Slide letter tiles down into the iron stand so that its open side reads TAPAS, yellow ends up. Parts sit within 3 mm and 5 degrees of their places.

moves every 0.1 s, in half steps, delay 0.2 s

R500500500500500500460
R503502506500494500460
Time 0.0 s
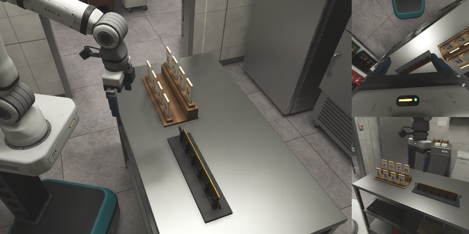C545 R462650415500600500517500599110e373567432

R504504516500484500460
R511508537500474500460
R518516557500466500460
R525522575500462500460
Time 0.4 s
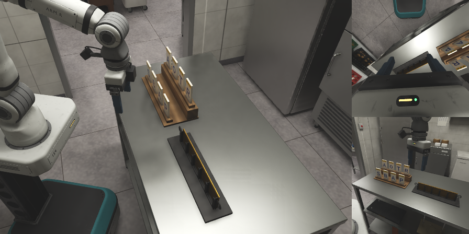C545 R462651418500600499509501600084e373567432

R530524587500460500465
R531524593501460498500
R531526593503460499500
R531526593502460501500
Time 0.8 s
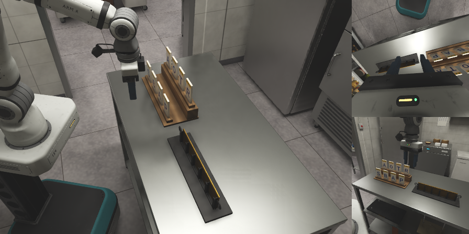C545 R467655432500600499484501599053e378567434

R530526594500460500500
R528524591501462498500
R526522582503462499500
R524518570502460501500
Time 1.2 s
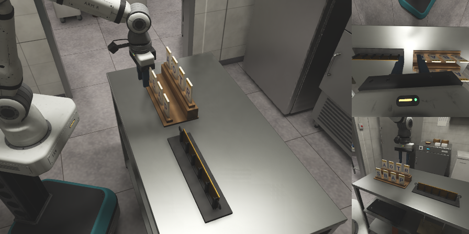C545 R474662455500600499452501588036e387569438

R519516558500460500500
R513510540501466498500
R508506526503476499500
R505502512502488501500
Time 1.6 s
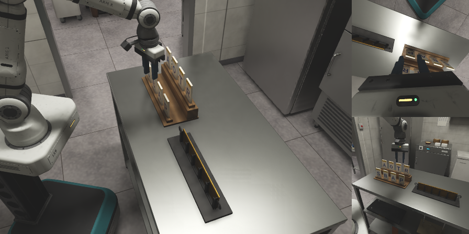C545 R479665468499600499431500573036e395572443

R502502504500496500500
R500500500
hold
hold
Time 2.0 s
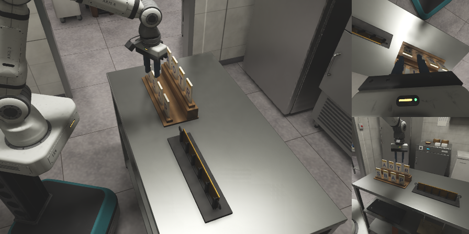C545 R480666472500600500423500564036e397573445

R505502508500492500500
R513504517500478500500
R528512535500464500500
R546518555500452500500
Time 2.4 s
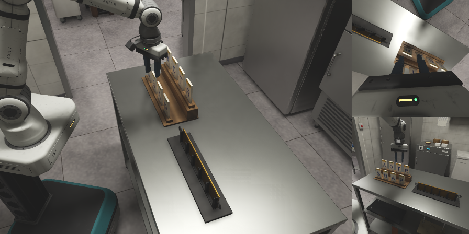C545 R480666472500600500422500562036e398573445

R560524572500446500500
R566528581500444500500
R566530581501444498500
R563532579503444499500
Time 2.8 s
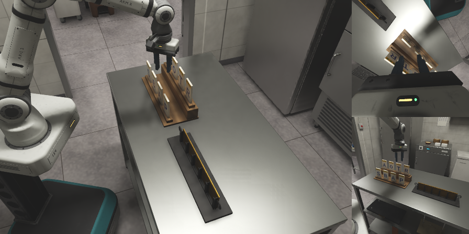C545 R491671486499600499404500528036e408578451

R554532566503446499500
R543532553501446498500
R529528533501454498500
R515522518501466498500
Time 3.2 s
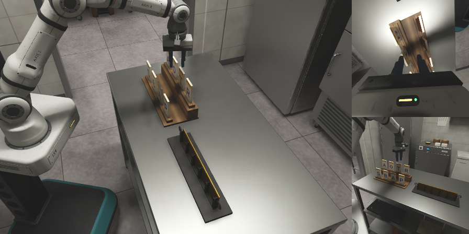C545 R503678501499600500401499487036e422590461

R507512509501480498500
hold
hold
hold
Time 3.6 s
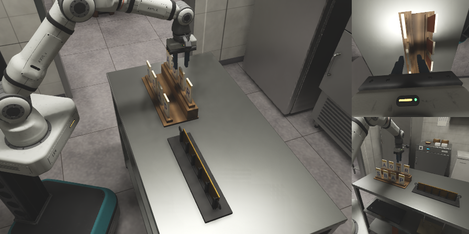C545 R506682505500600500406500465036e427595465

R501506505
R502516513
R504532516
R505542515500500500494
R502544508
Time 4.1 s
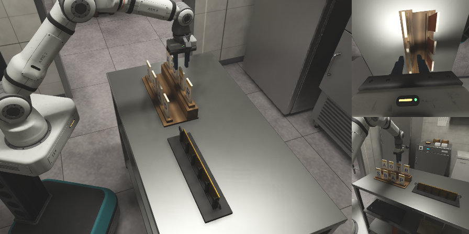C545 R507684507500600500406500465036e427596466

R500538504500500500488
R499526502
R500516500
hold
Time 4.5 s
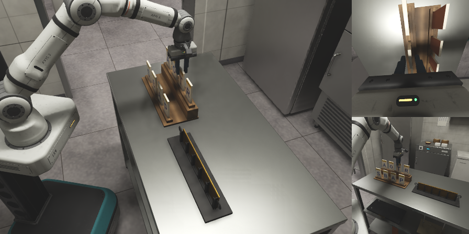C545 R507691509500600500406500465025e430599468

hold
R500500500500500500477
R500500500
hold
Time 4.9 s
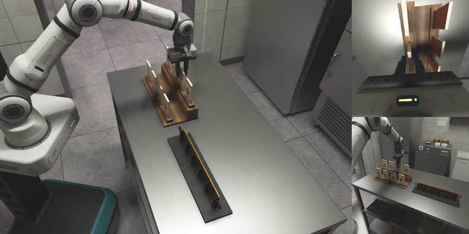C545 R507694509500600500406500465023e431600468

hold
hold
hold
R500486500
R498472499
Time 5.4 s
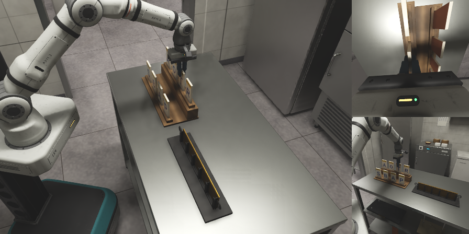C545 R507695509500600500406500465007e431600468

R495448497
R490430494
R473422479
R459428464
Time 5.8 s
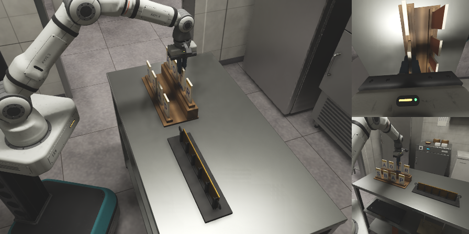C545 R507691509500600500406500465007e429598467

R461442444
R475458428
R494478411
R508492400
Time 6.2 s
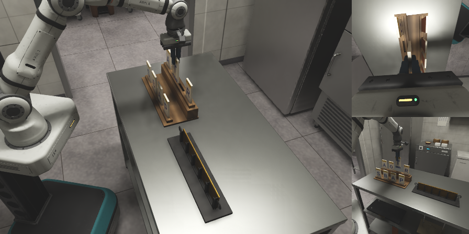C545 R500674501500600500406500466007e420588461

R517500396
R521502397
R521504397
R520504398
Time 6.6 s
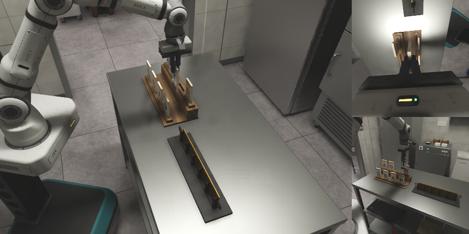C545 R500671483500600500406500465007e417583451

R520504398
R520504398
R518508406
R516510417
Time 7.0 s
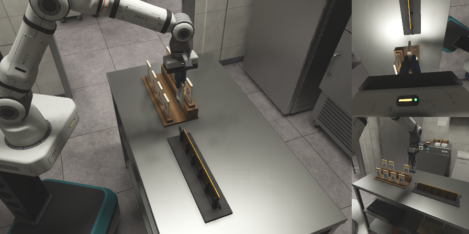C545 R506672458499600500406500465007e419583443

R511514437
R509518457
R504516477
R503512488
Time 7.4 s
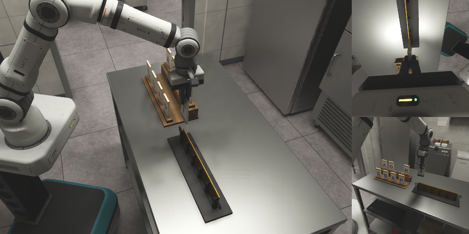C545 R510674440499600500406500465007e421584436

R499508495
hold
hold
hold
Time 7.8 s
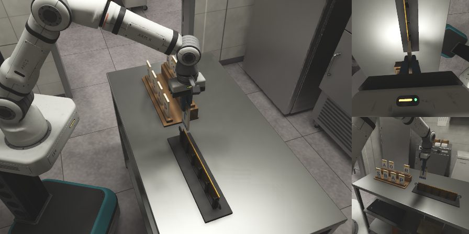C545 R510678436499600500406499465007e423586434

hold
R500506500
R500516500
R501532498
R499544497501498498500
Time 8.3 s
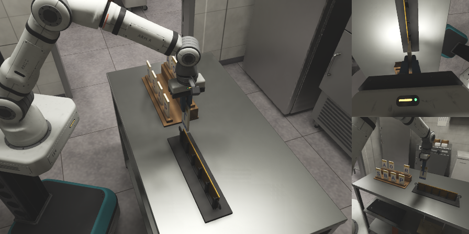C545 R510679436500600500406499465007e423586434

R498546499
R498540499500500500500
R500534500
R500528500
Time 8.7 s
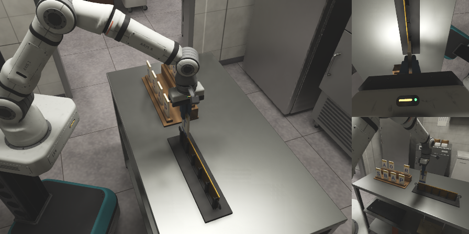C545 R510687436500600500406500465007e425587434

R500524500
R500526500
R500536500
R500546500
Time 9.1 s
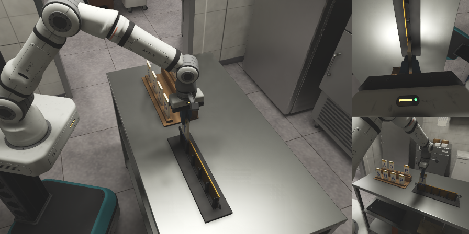C545 R510693436500600500406500465007e428590434

R499548502
R500546500
R498534499
R498520499
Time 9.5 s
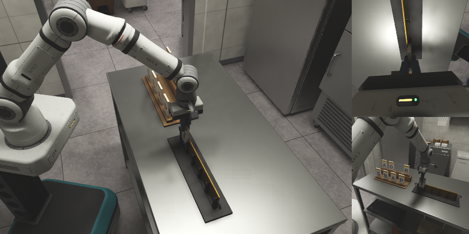C545 R510703436500600500406500465007e432593434

R500508500
R500502500
hold
hold
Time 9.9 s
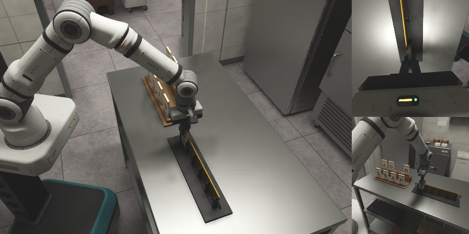C545 R510708436500600500406500465007e434595434

R500502500500500500516
hold
hold
hold
hold
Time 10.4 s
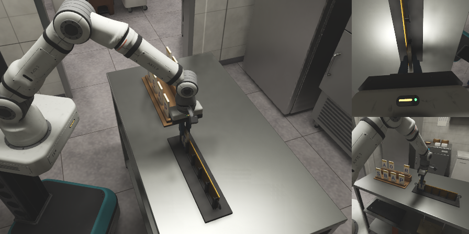C545 R510708436500600500406500465016e434595434

hold
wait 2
R500486500500500500513
R499470502
R494452510
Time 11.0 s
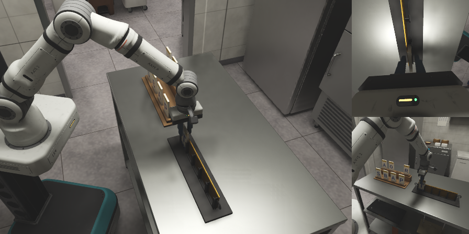C545 R510708436500600500406500465023e434595434

R489444523
R478452554
R466468582
R460480599
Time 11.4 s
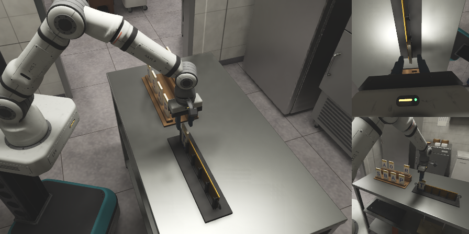C545 R509699439500600500406500465036e430591435

R458488603
R458492603
R458494603
R458492603
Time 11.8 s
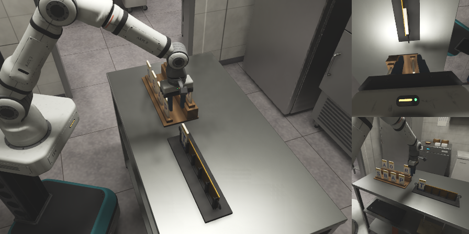C545 R502694455500600500406500465036e423586444

R458492603
R460496599
R461500593
R469508577
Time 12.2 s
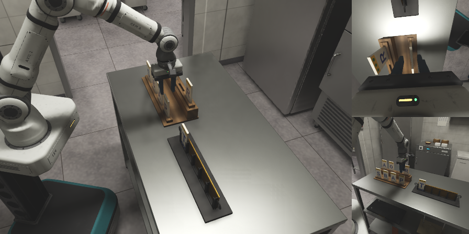C545 R492693481500600500406500465036e417584453

R477514559
R486518536
R493516517
R497508505
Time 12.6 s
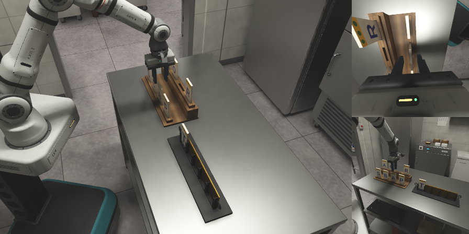C545 R485694498500600499406500465036e415585461

hold
R500500500
hold
R500502500
R500514500
R500528500500500500494
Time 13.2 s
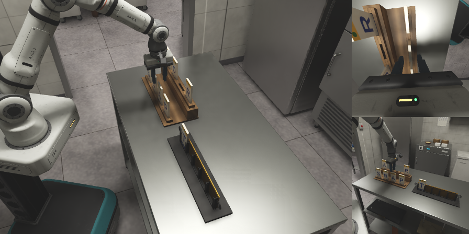C545 R484696500500600500406500465036e416585462

R500542500
R500550500500500500487
R500540500
R500524500
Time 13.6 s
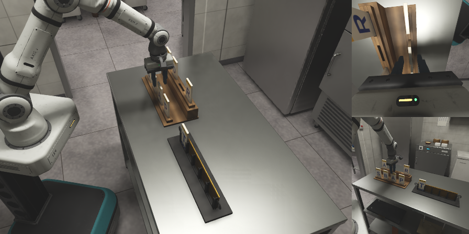C545 R484702500500600500406500465036e418587463

R500510500
hold
hold
R498498499500500500477
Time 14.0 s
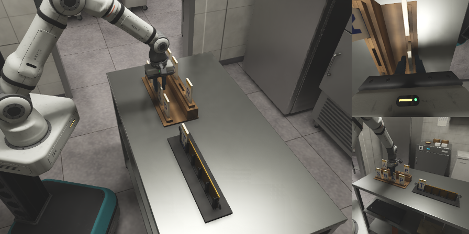C545 R484708500500600500406500465023e421590465

hold
hold
hold
hold
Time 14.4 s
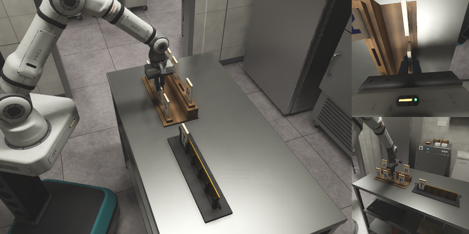C545 R484708500500600500406500465008e420590465

hold
R500488500
R500470500
R500442500
R501418498
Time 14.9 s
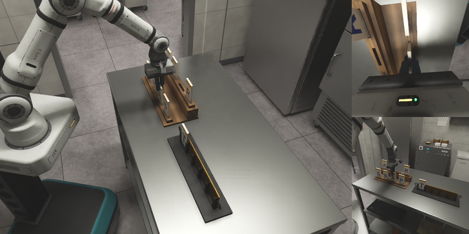C545 R484707500500600500406500465007e420589464

R501400494
R503396488
R511406469
R520424449
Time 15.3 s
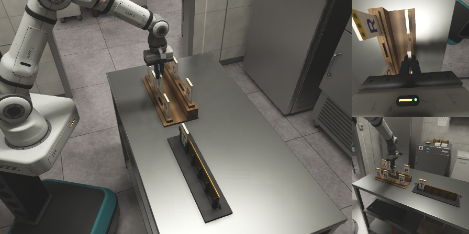C545 R484688499500600500406500465007e414584461

R530452425
R538474408
R540490401
R541496399
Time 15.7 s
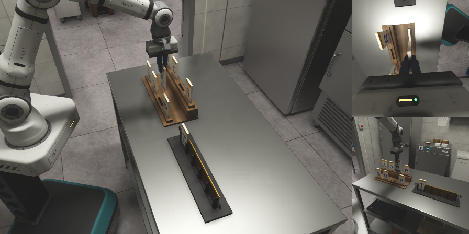C545 R489674486500600500406500465007e409579454

R539498398
R540498396
R540498396
R541498399
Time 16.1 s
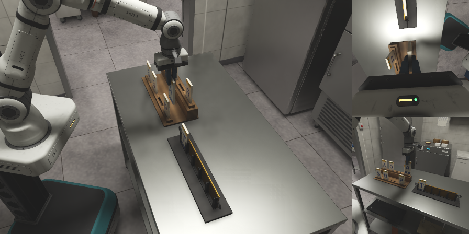C545 R497673467500600500406500465007e413580446

R541498399
R541498399
R538500404
R535506414
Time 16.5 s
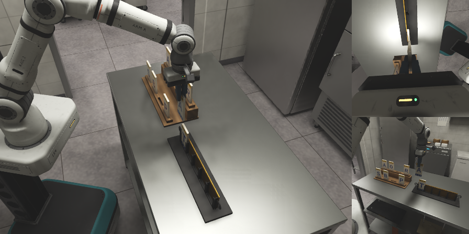C545 R506673445499600500406500465007e418583438

R526512432
R519514451
R510514471
R506512485
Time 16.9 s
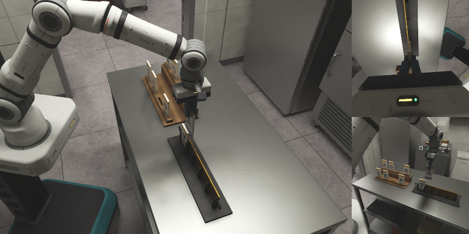C545 R514674426499600500406499465007e425587430

R503510495
hold
R498500499
hold
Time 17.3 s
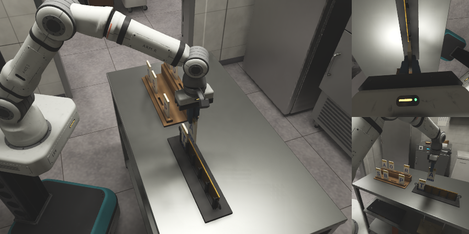C545 R516677422500600500406500465007e427589428

hold
hold
R499506502
R499516502
R499532502
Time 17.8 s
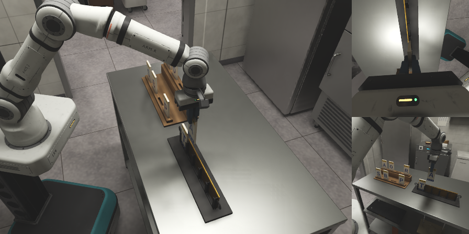C545 R516678422500600500406500465007e427589428

R500542500
R500546500
R500542500
R500532500
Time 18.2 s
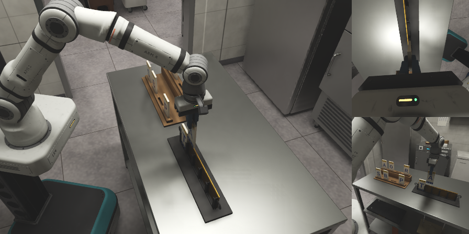C545 R515685422500600500406500465007e429590428

R500526500
R500526500
R500528500
R500534500
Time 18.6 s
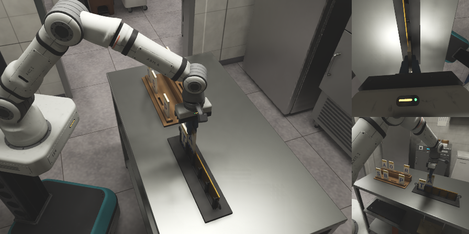C545 R516692422500600500406500465007e431593428

R500542500
R500548500
R498546499
R498534499
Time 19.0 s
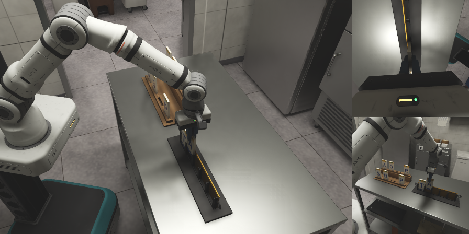C545 R516700422500600500406500465007e434595428

R500522500
hold
R499502502
R497500501501500498500
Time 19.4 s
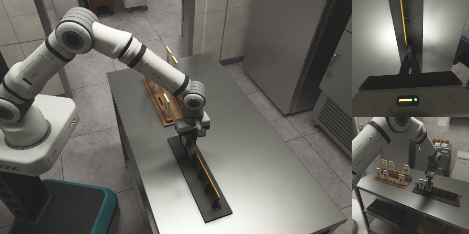C545 R516708422500600500406500465007e437598427

hold
R500500500
R500500500500500500516
hold
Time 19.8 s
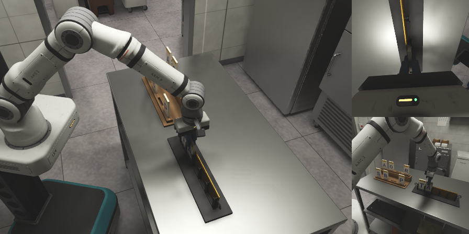C545 R515708422501600500406501465007e436598427

R500500500
hold
hold
hold
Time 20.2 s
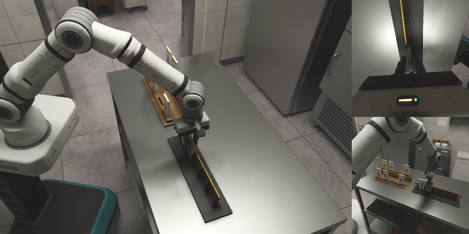C545 R515708422500600500406501465023e437598427

R500488500500500500513
R499474502
R496454507
R492444518
R481452544
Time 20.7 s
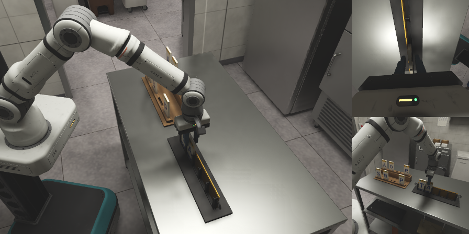C545 R515704422501600500406501465030e436597428

R469466572
R463478590
R460488595
R459492597
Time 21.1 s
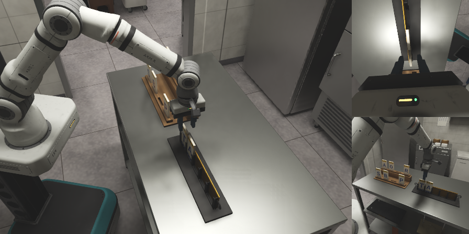C545 R511695434501600500406501465036e429591432

R460492599
R460492599
R460494595
R463496590
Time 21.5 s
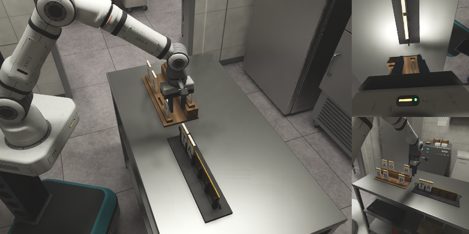C545 R502693455501600500406501465036e423586441

R465502584
R471510569
R479514552
R486516531
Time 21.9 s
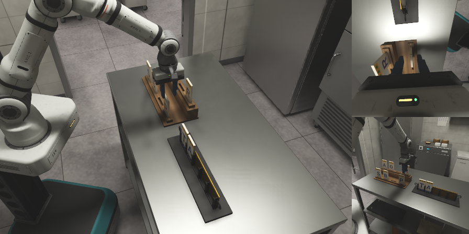C545 R495693472501600500406501465036e418584449

R494514515
R498510503
hold
R500500500
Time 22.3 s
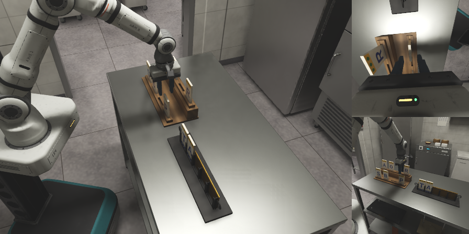C545 R491696480501600500406501465036e418584453

hold
R500500500
R500514500
R501528498499500502494
R501542498
R500548500500500500487
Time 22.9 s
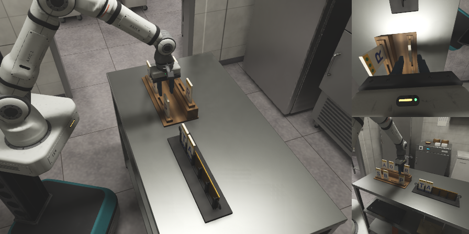C545 R491697480501600500406501465036e419585453

R500540500
R500526500
R498512499
hold
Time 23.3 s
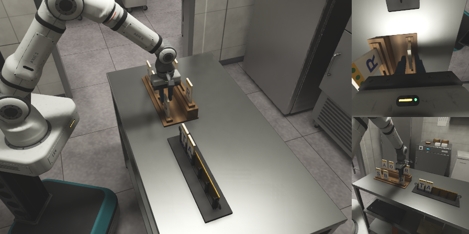C545 R491707480500600500406500465023e423588455

R500498500
R500498500500500500477
hold
R500500500
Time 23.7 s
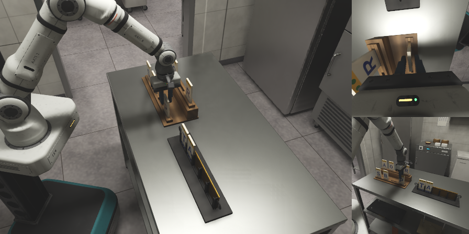C545 R491708480500600500406500465023e424589455

hold
hold
hold
hold
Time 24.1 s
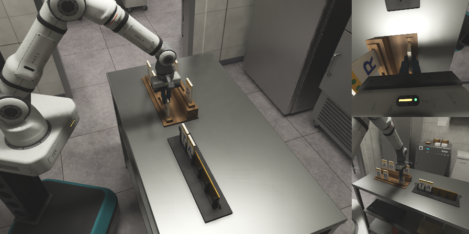C545 R491708480500600500406500465008e424589455

hold
R500486500
R500470500
R499444497
R502422492
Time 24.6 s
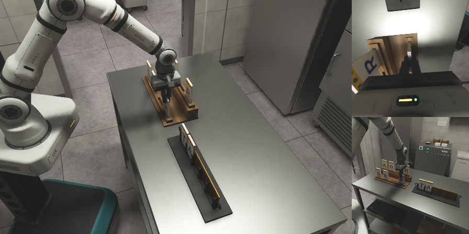C545 R491707480500600500406500465007e423589455

R511410474
R519416451
R528436428
R535454414
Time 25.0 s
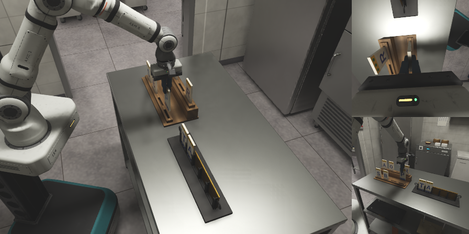C545 R492692477500600500406500465007e417583451

R538466404
R539472402
R539474402
R539474402
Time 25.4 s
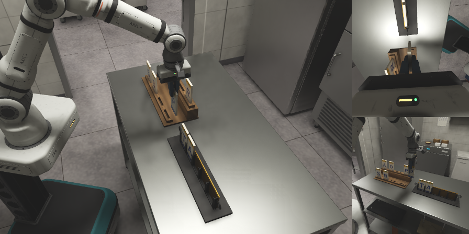C545 R501680457500600500406500465007e417582443

R539474402
R539474402
R539474402
R538478404
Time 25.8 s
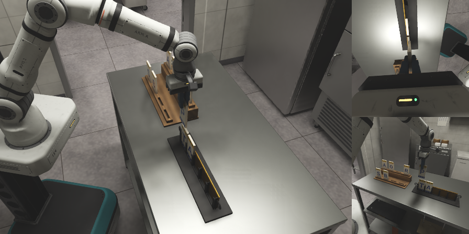C545 R509675436500600500406500465007e421584435

R536488407
R534502415
R525518438
R515528462
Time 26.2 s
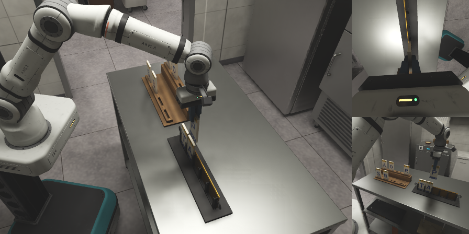C545 R517671417500600500406500465007e427589426

R507526483
R502518492
R499510497
hold
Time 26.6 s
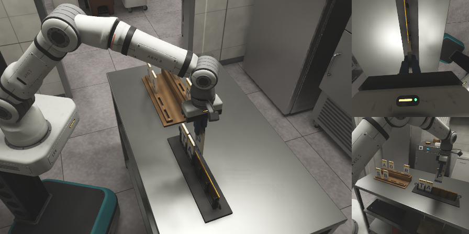C545 R521677408500600500406500465007e431593422

hold
hold
R500508500
R502516501
R502532501
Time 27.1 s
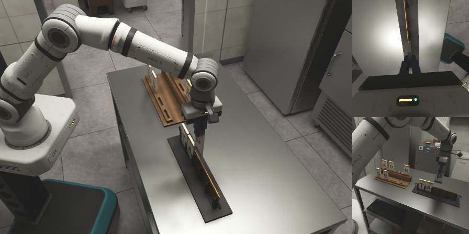C545 R521677407500600500406500465007e432594422

R499542502
R499546502
R500540500
R500532500
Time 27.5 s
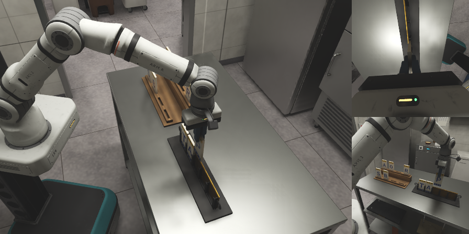C545 R521684408500600500406500465007e433595422

R498528499
R498526499
R500526500
R500534500
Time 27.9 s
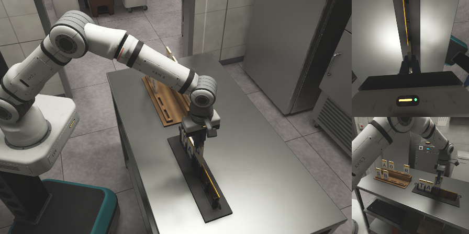C545 R521693408500600500406500465007e435598421

R500544500
R500548500
R500546500
R500534500
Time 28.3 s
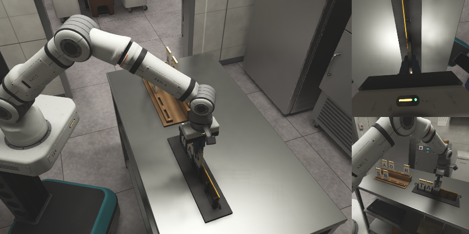C545 R521701408500600500406500465007e438600421

R500522500
hold
hold
hold
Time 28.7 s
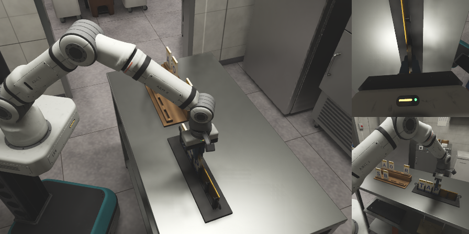C545 R521708408500600500406500465007e440603420

R498500499500500500516
hold
hold
hold
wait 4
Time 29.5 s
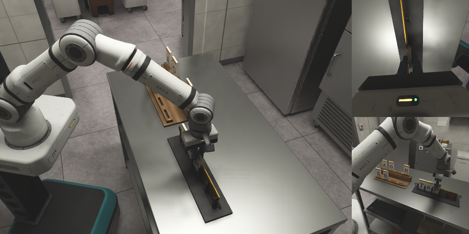C545 R521708407500600500406500465014e440603420

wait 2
R499488502500500500513
R499472502
R498454508
R497442521
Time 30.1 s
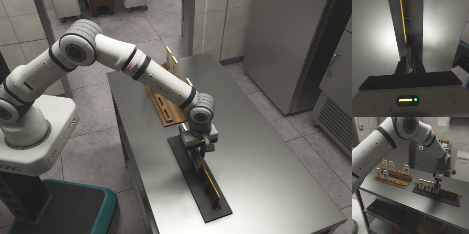C545 R521707408500600500406500465023e440603420

R489448549
R485460577
R481474596
R480482602
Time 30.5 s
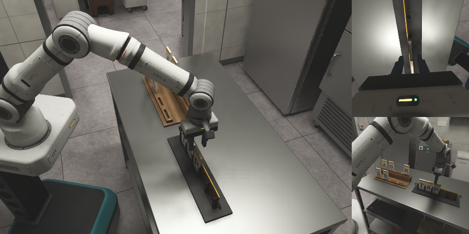C545 R520697413500600500406500465036e436598424

R479486603
R478486605
R480486604
R480486604
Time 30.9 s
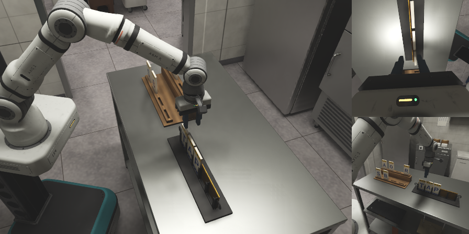C545 R515692434500600500406500465036e431592434

R479486603
R479488603
R479486603
R479486603
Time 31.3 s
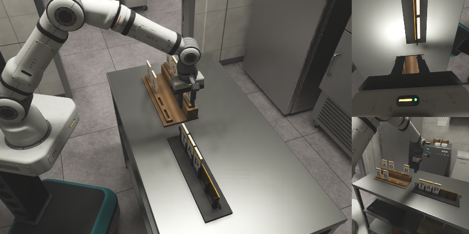C545 R511689457500600499406500465036e427590443

R479486603
R480486604
R480486604
R479486603
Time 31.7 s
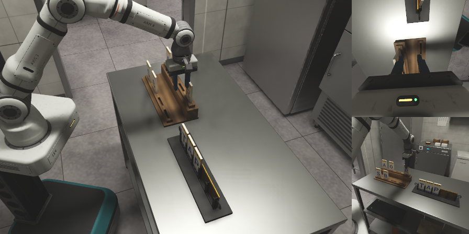C545 R507687477500600499406500465036e425589453

R480486602
R481488603
R480488604
R479486603
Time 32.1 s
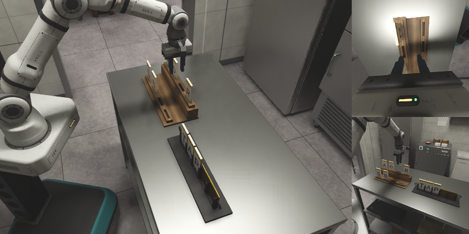C545 R502683499500600499406500465036e423591463

R479486603
R481488603
R482492598
R481496591
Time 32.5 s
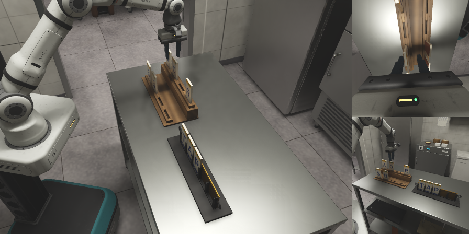C545 R497680525500600499406500465036e423596474

R484504574
R490512557
R494514534
R497514517
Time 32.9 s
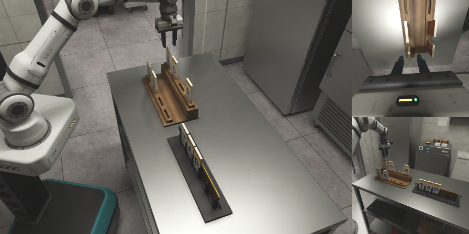C545 R493679542500600499406500465036e423603484

hold
hold
R500500500
hold
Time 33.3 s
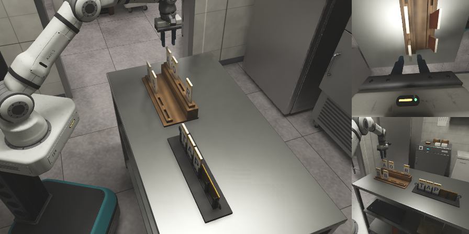C545 R492682549500600500406500465036e424606487

R500502500
R500508500
R500518500
R500532500
R500542500500500500494
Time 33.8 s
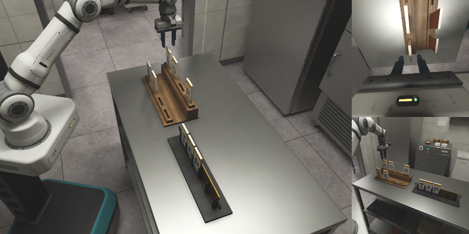C545 R492684549500600500406500465036e424607487

R500540500
R500534500500500500487
R500524500
R500514500
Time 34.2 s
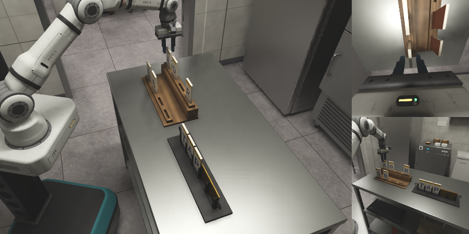C545 R492692549500600500406500465026e425609488

hold
R498500499
R498500499500500500477
hold
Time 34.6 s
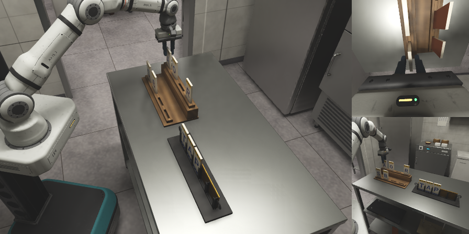C545 R492695549500600500406500465023e426610489

hold
hold
hold
hold
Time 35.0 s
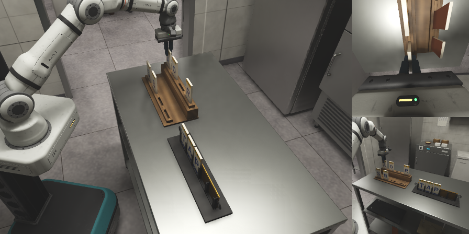C545 R492695549500600500406500465008e426609489

R500486500
R500468500
R500440500
R500416500
R500398496
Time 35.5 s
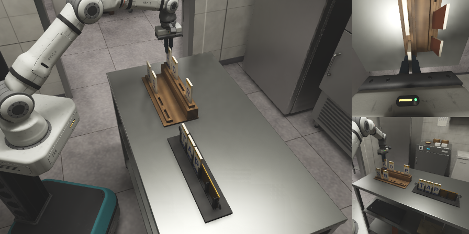C545 R492690549500600500406500465007e425609488

R502394485
R508408463
R512430440
R517462415
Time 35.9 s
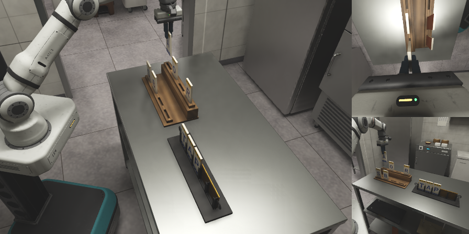C545 R492672548500600500406500465007e423604485

R519488400
R522502392
R523506390
R523508390
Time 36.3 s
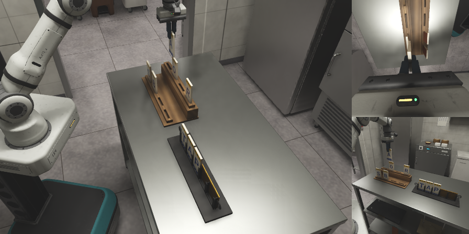C545 R496662531500600500406500465007e421595475

R523508390
R523508390
R523508390
R522508392
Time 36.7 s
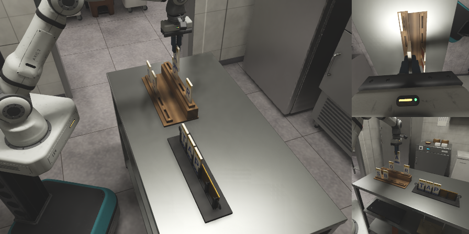C545 R501664507500600500406500465007e420589463

R522506392
R522506392
R523508390
R523508390
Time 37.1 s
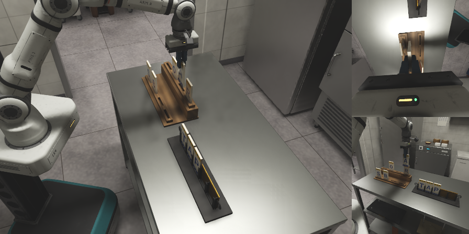C545 R507666480500600500406500465007e420586453

R523506390
R523506390
R523508390
R522508392
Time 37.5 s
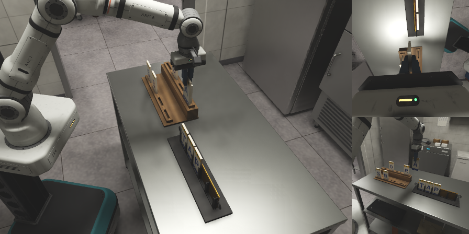C545 R512668457500600500406500465007e422586443

R522508392
R523508390
R524508391
R524508391
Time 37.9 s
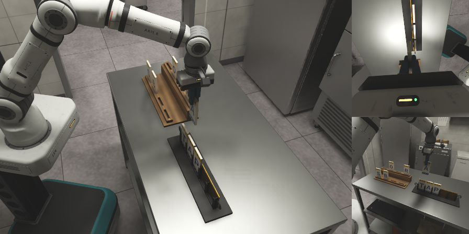C545 R517670433499600500406500465007e426588434

R522508392
R521510397
R519514404
R516518426
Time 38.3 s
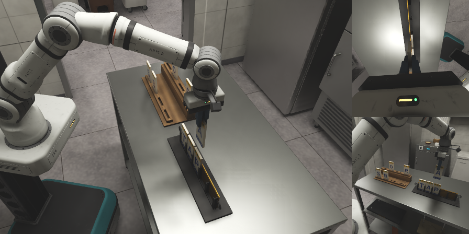C545 R523672409499600500406499465007e431593424

R511520446
R507516469
R502514485
R500508496
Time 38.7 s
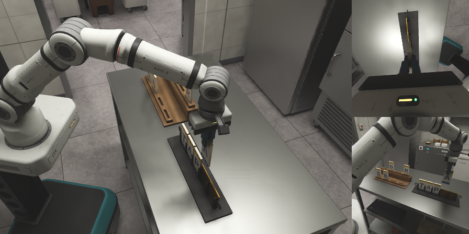C545 R526676394499600500406499465007e436600416

R501504498
hold
hold
hold
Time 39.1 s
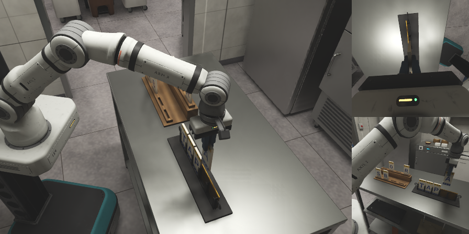C545 R526678393500600500406500465007e437601415

hold
R499506502501500498500
R497516501
R498532499
R500544500
R500546500
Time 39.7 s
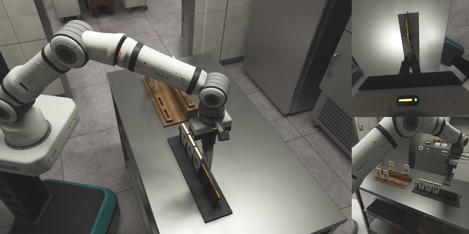C545 R526679393500600500406500465007e437601415

R500540500
R500532500
R497528501
R497526501
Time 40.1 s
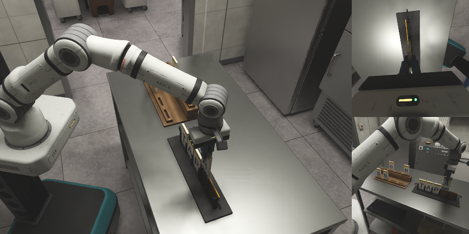C545 R526689393500600500406500465007e439603414

R500526500
R501536498
R500544500
R500548500
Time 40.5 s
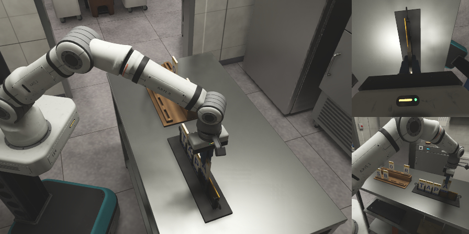C545 R526695393500600500406500465007e440605414

R500546500
R500534500
R498520499
R497508501
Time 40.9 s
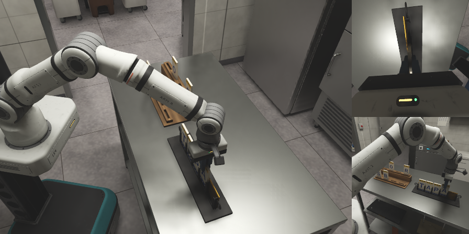C545 R526705393500600500406500465007e443608413

R499502502
hold
R500500500
R500500500500500500516
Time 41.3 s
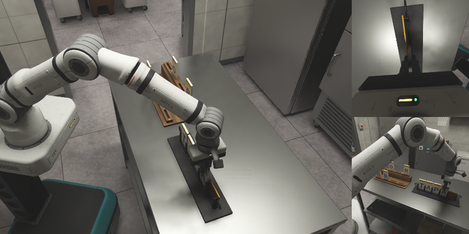C545 R526708393500600500406500465007e443609413

hold
hold
hold
hold
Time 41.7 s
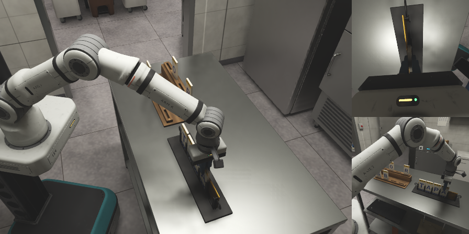C545 R526708393500600500406500465012e443609413

hold
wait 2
R500488500500500500513
R499472502
R496454507
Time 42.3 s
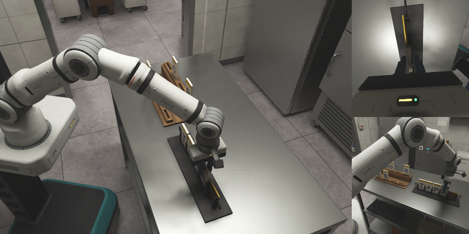C545 R526708393500600500406500465023e443609413

R492446518
R481452549
R471468578
R464482593
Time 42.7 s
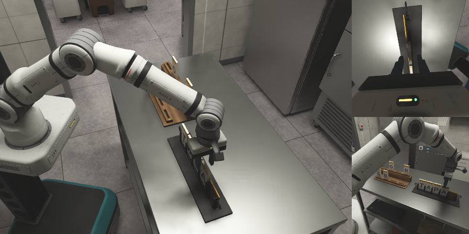C545 R525700395500600500406500465036e441605415

R461492598
R462498601
R461498602
R462496601
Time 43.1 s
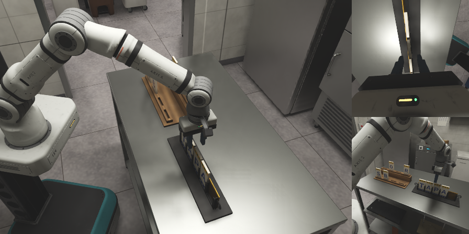C545 R519695411500600500406500465036e434596424

R462496601
R460498599
R460498599
R460496599
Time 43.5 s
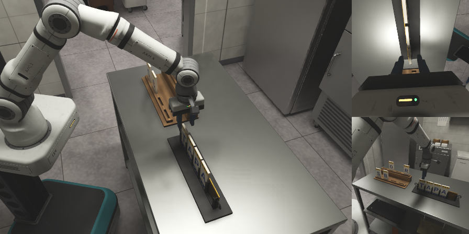C545 R510694436501600500406500465036e428589434

R462496601
R462496601
R462496601
R462496601
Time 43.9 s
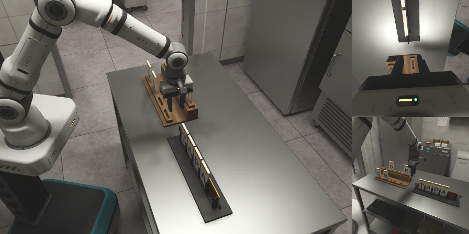C545 R501694457501600500406500465036e422586444

R462498601
R463498599
R461496598
R460496599
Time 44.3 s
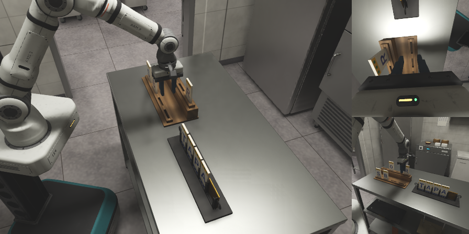C545 R493693479501600500406500465036e418584453

R462496601
R462498601
R462498601
R462496601
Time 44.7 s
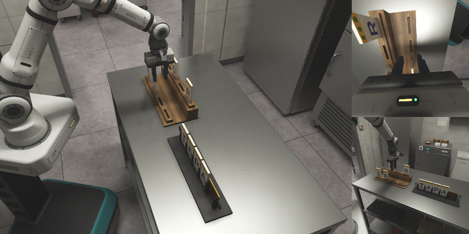C545 R485693498501600500406501465036e414584462

R463496599502500501500
R464500593
R467506587
R472512572
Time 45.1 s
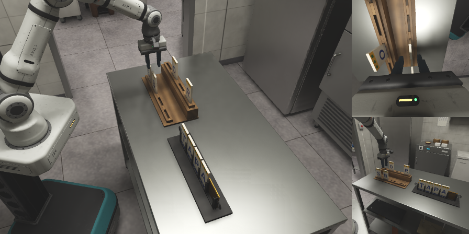C545 R475692523501600500406500465036e412587472

R479518552
R489516531
R495514516
R499508506
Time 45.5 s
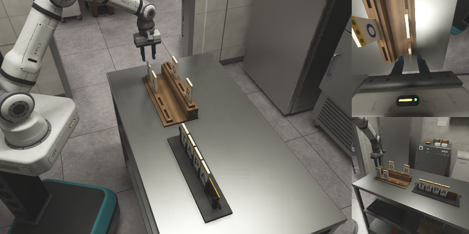C545 R469694538500600500406500465036e411591480

hold
hold
hold
R500514500
R500530500500500500494
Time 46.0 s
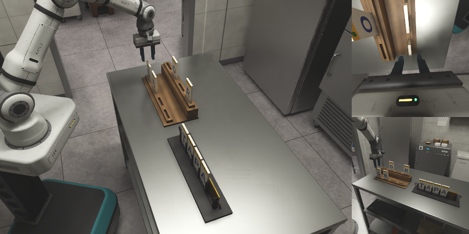C545 R468696540500600500406500465036e411592481

R500544500
R500550500500502500488
R500540500
R500524500500500500500
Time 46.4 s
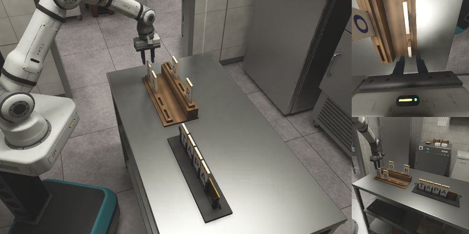C545 R469702540500600500406500465030e413594483

R500510500
hold
hold
R498500499500500500477
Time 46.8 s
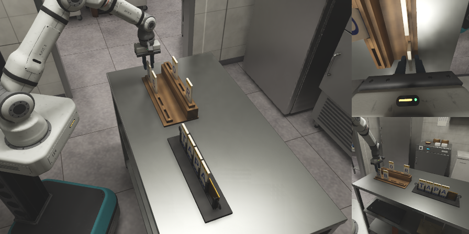C545 R469708540500600500406500465023e415597485

hold
R500498500
hold
hold
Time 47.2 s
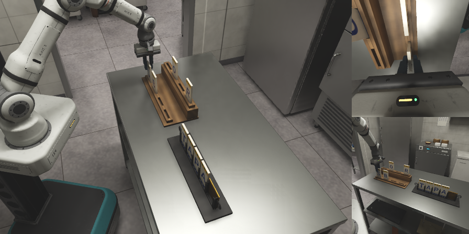C545 R468709540500600500406500465015e415597485

hold
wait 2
R500486500
R500468500
R498440499
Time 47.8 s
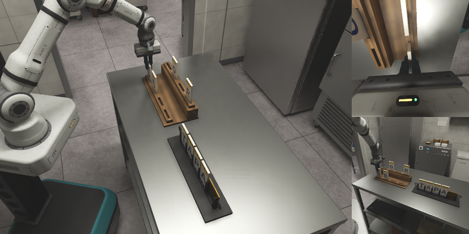C545 R468708540500600500406500465007e415597485

R501414498
R501398494
R504394486
R513406466
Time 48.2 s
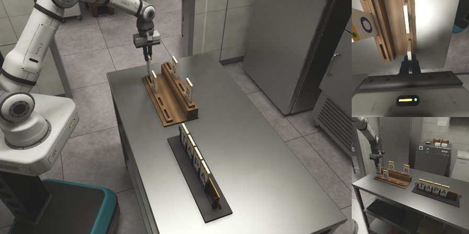C545 R469694540500600500406500465007e411592481

R523426441
R532456419
R536480403
R537494397
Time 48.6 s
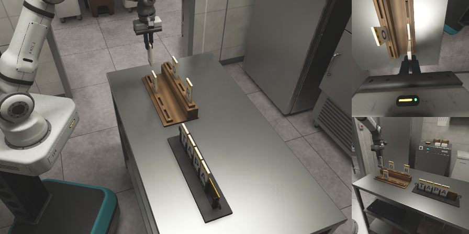C545 R471677533500600500406500466007e407585473

R538496395
R540498396
R540498396
R538498395
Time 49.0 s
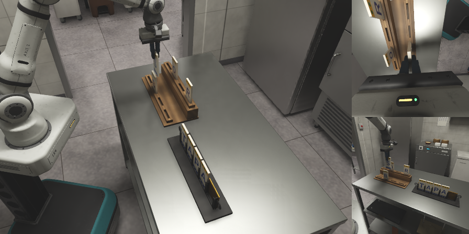C545 R480674511500600501406500466007e407581462

R538498395
R540498393
R540500396
R540498396
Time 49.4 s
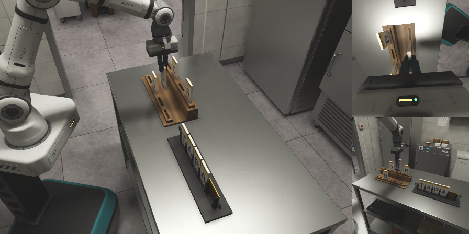C545 R490674486500600501406500466007e409579453

R540498396
R538498395
R538498395
R540498396
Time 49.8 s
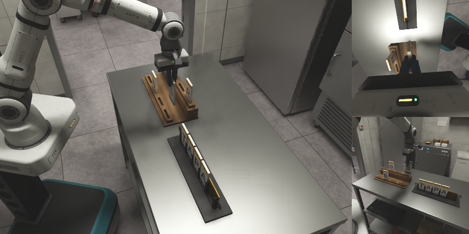C545 R499674463500600501406500465007e413580445

R540498396
R540498396
R538498395
R541498394
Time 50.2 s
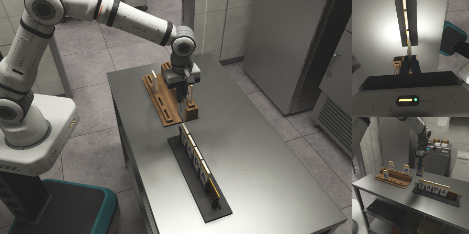C545 R506673443500600501406500465007e419583437

R540498396
R540498396
R538498395
R538498395
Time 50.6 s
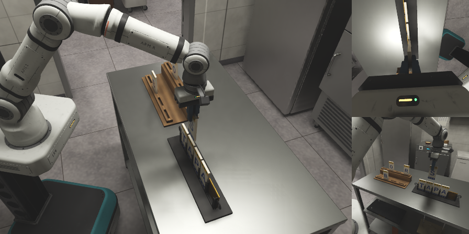C545 R515673420499600501406500466007e426588428

R540498396
R538502399
R536506407
R529512427498498499500
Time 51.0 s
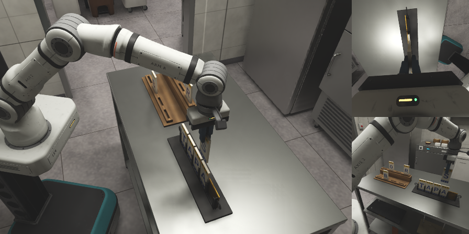C545 R524673398499600501406500466007e434597417

R519516448
R511516469
R506512485
R503508495
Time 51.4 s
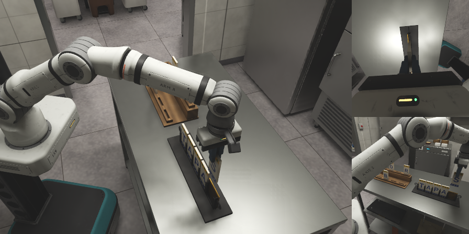C545 R531676380499600500406499465007e442609409

R499504497
hold
hold
hold
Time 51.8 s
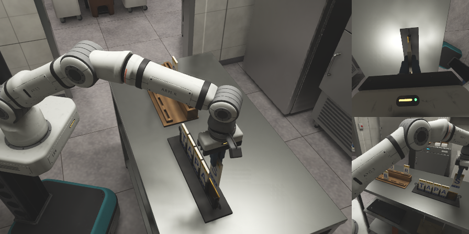C545 R531678379500600500406500465007e443611407

R499506502
R499516502
R501532503
R500544500
R500546500501502498500
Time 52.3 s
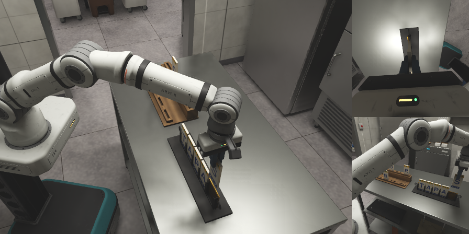C545 R531680379500600500406500465007e443611407

R500542500
R499534502500500500500
R498528499
R500524500
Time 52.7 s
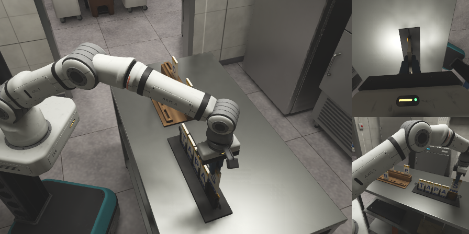C545 R531689379500600500406500466007e444612407

R500526500
R500536500
R500544500
R498548499
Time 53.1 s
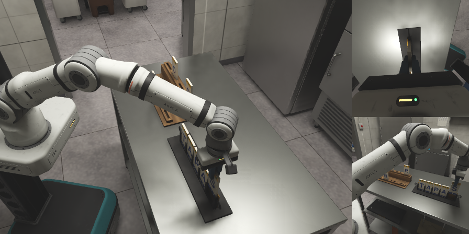C545 R531695379500600500406500465007e445614407

R500546500
R500536500
R500522500
hold
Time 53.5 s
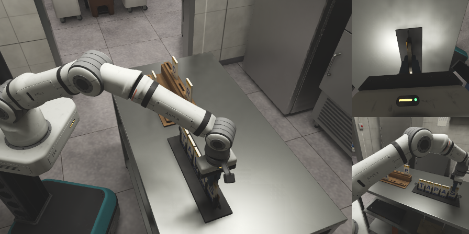C545 R531704379500600500406500465007e447618406

hold
R500502500500500500516
hold
hold
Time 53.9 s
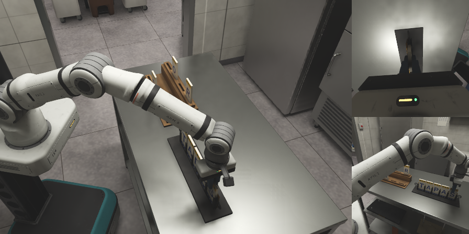C545 R531708379500600500406500465007e447619406

hold
hold
hold
R497486501500500500513
R497470501
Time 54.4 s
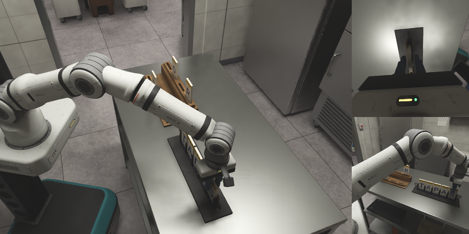C545 R531709379500600500406500465023e447619406

R500442500
R496422502
R477412507
R452414514
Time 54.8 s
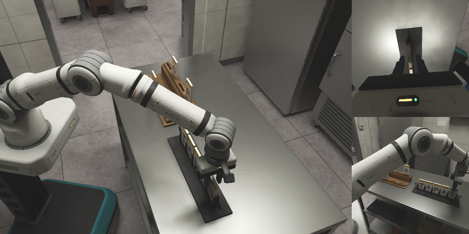C545 R531704379500600500406500465031e446616406

R427430522
R411448529
R408462530
R413470530
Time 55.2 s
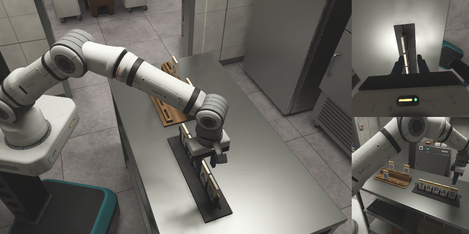C545 R522685382500600500406500465036e436601409

R426478524
R442484519
R461490512
R477494507
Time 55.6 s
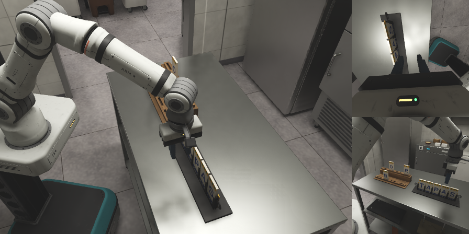C545 R506678387501600500406501465036e420586415

R489496503
hold
hold
hold
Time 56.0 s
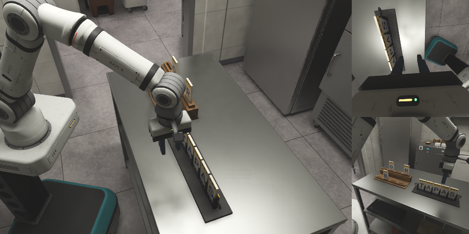C545 R498676390500600500406500465036e415582416

hold
hold
hold
hold
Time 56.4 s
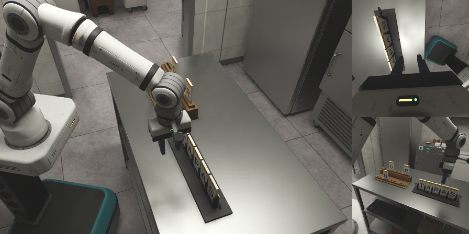C545 R498676390500600500406500465036e415582416

hold
hold
hold
hold
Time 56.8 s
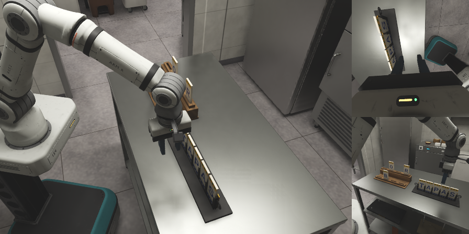C545 R498676390500600500406500465036e415582416

done
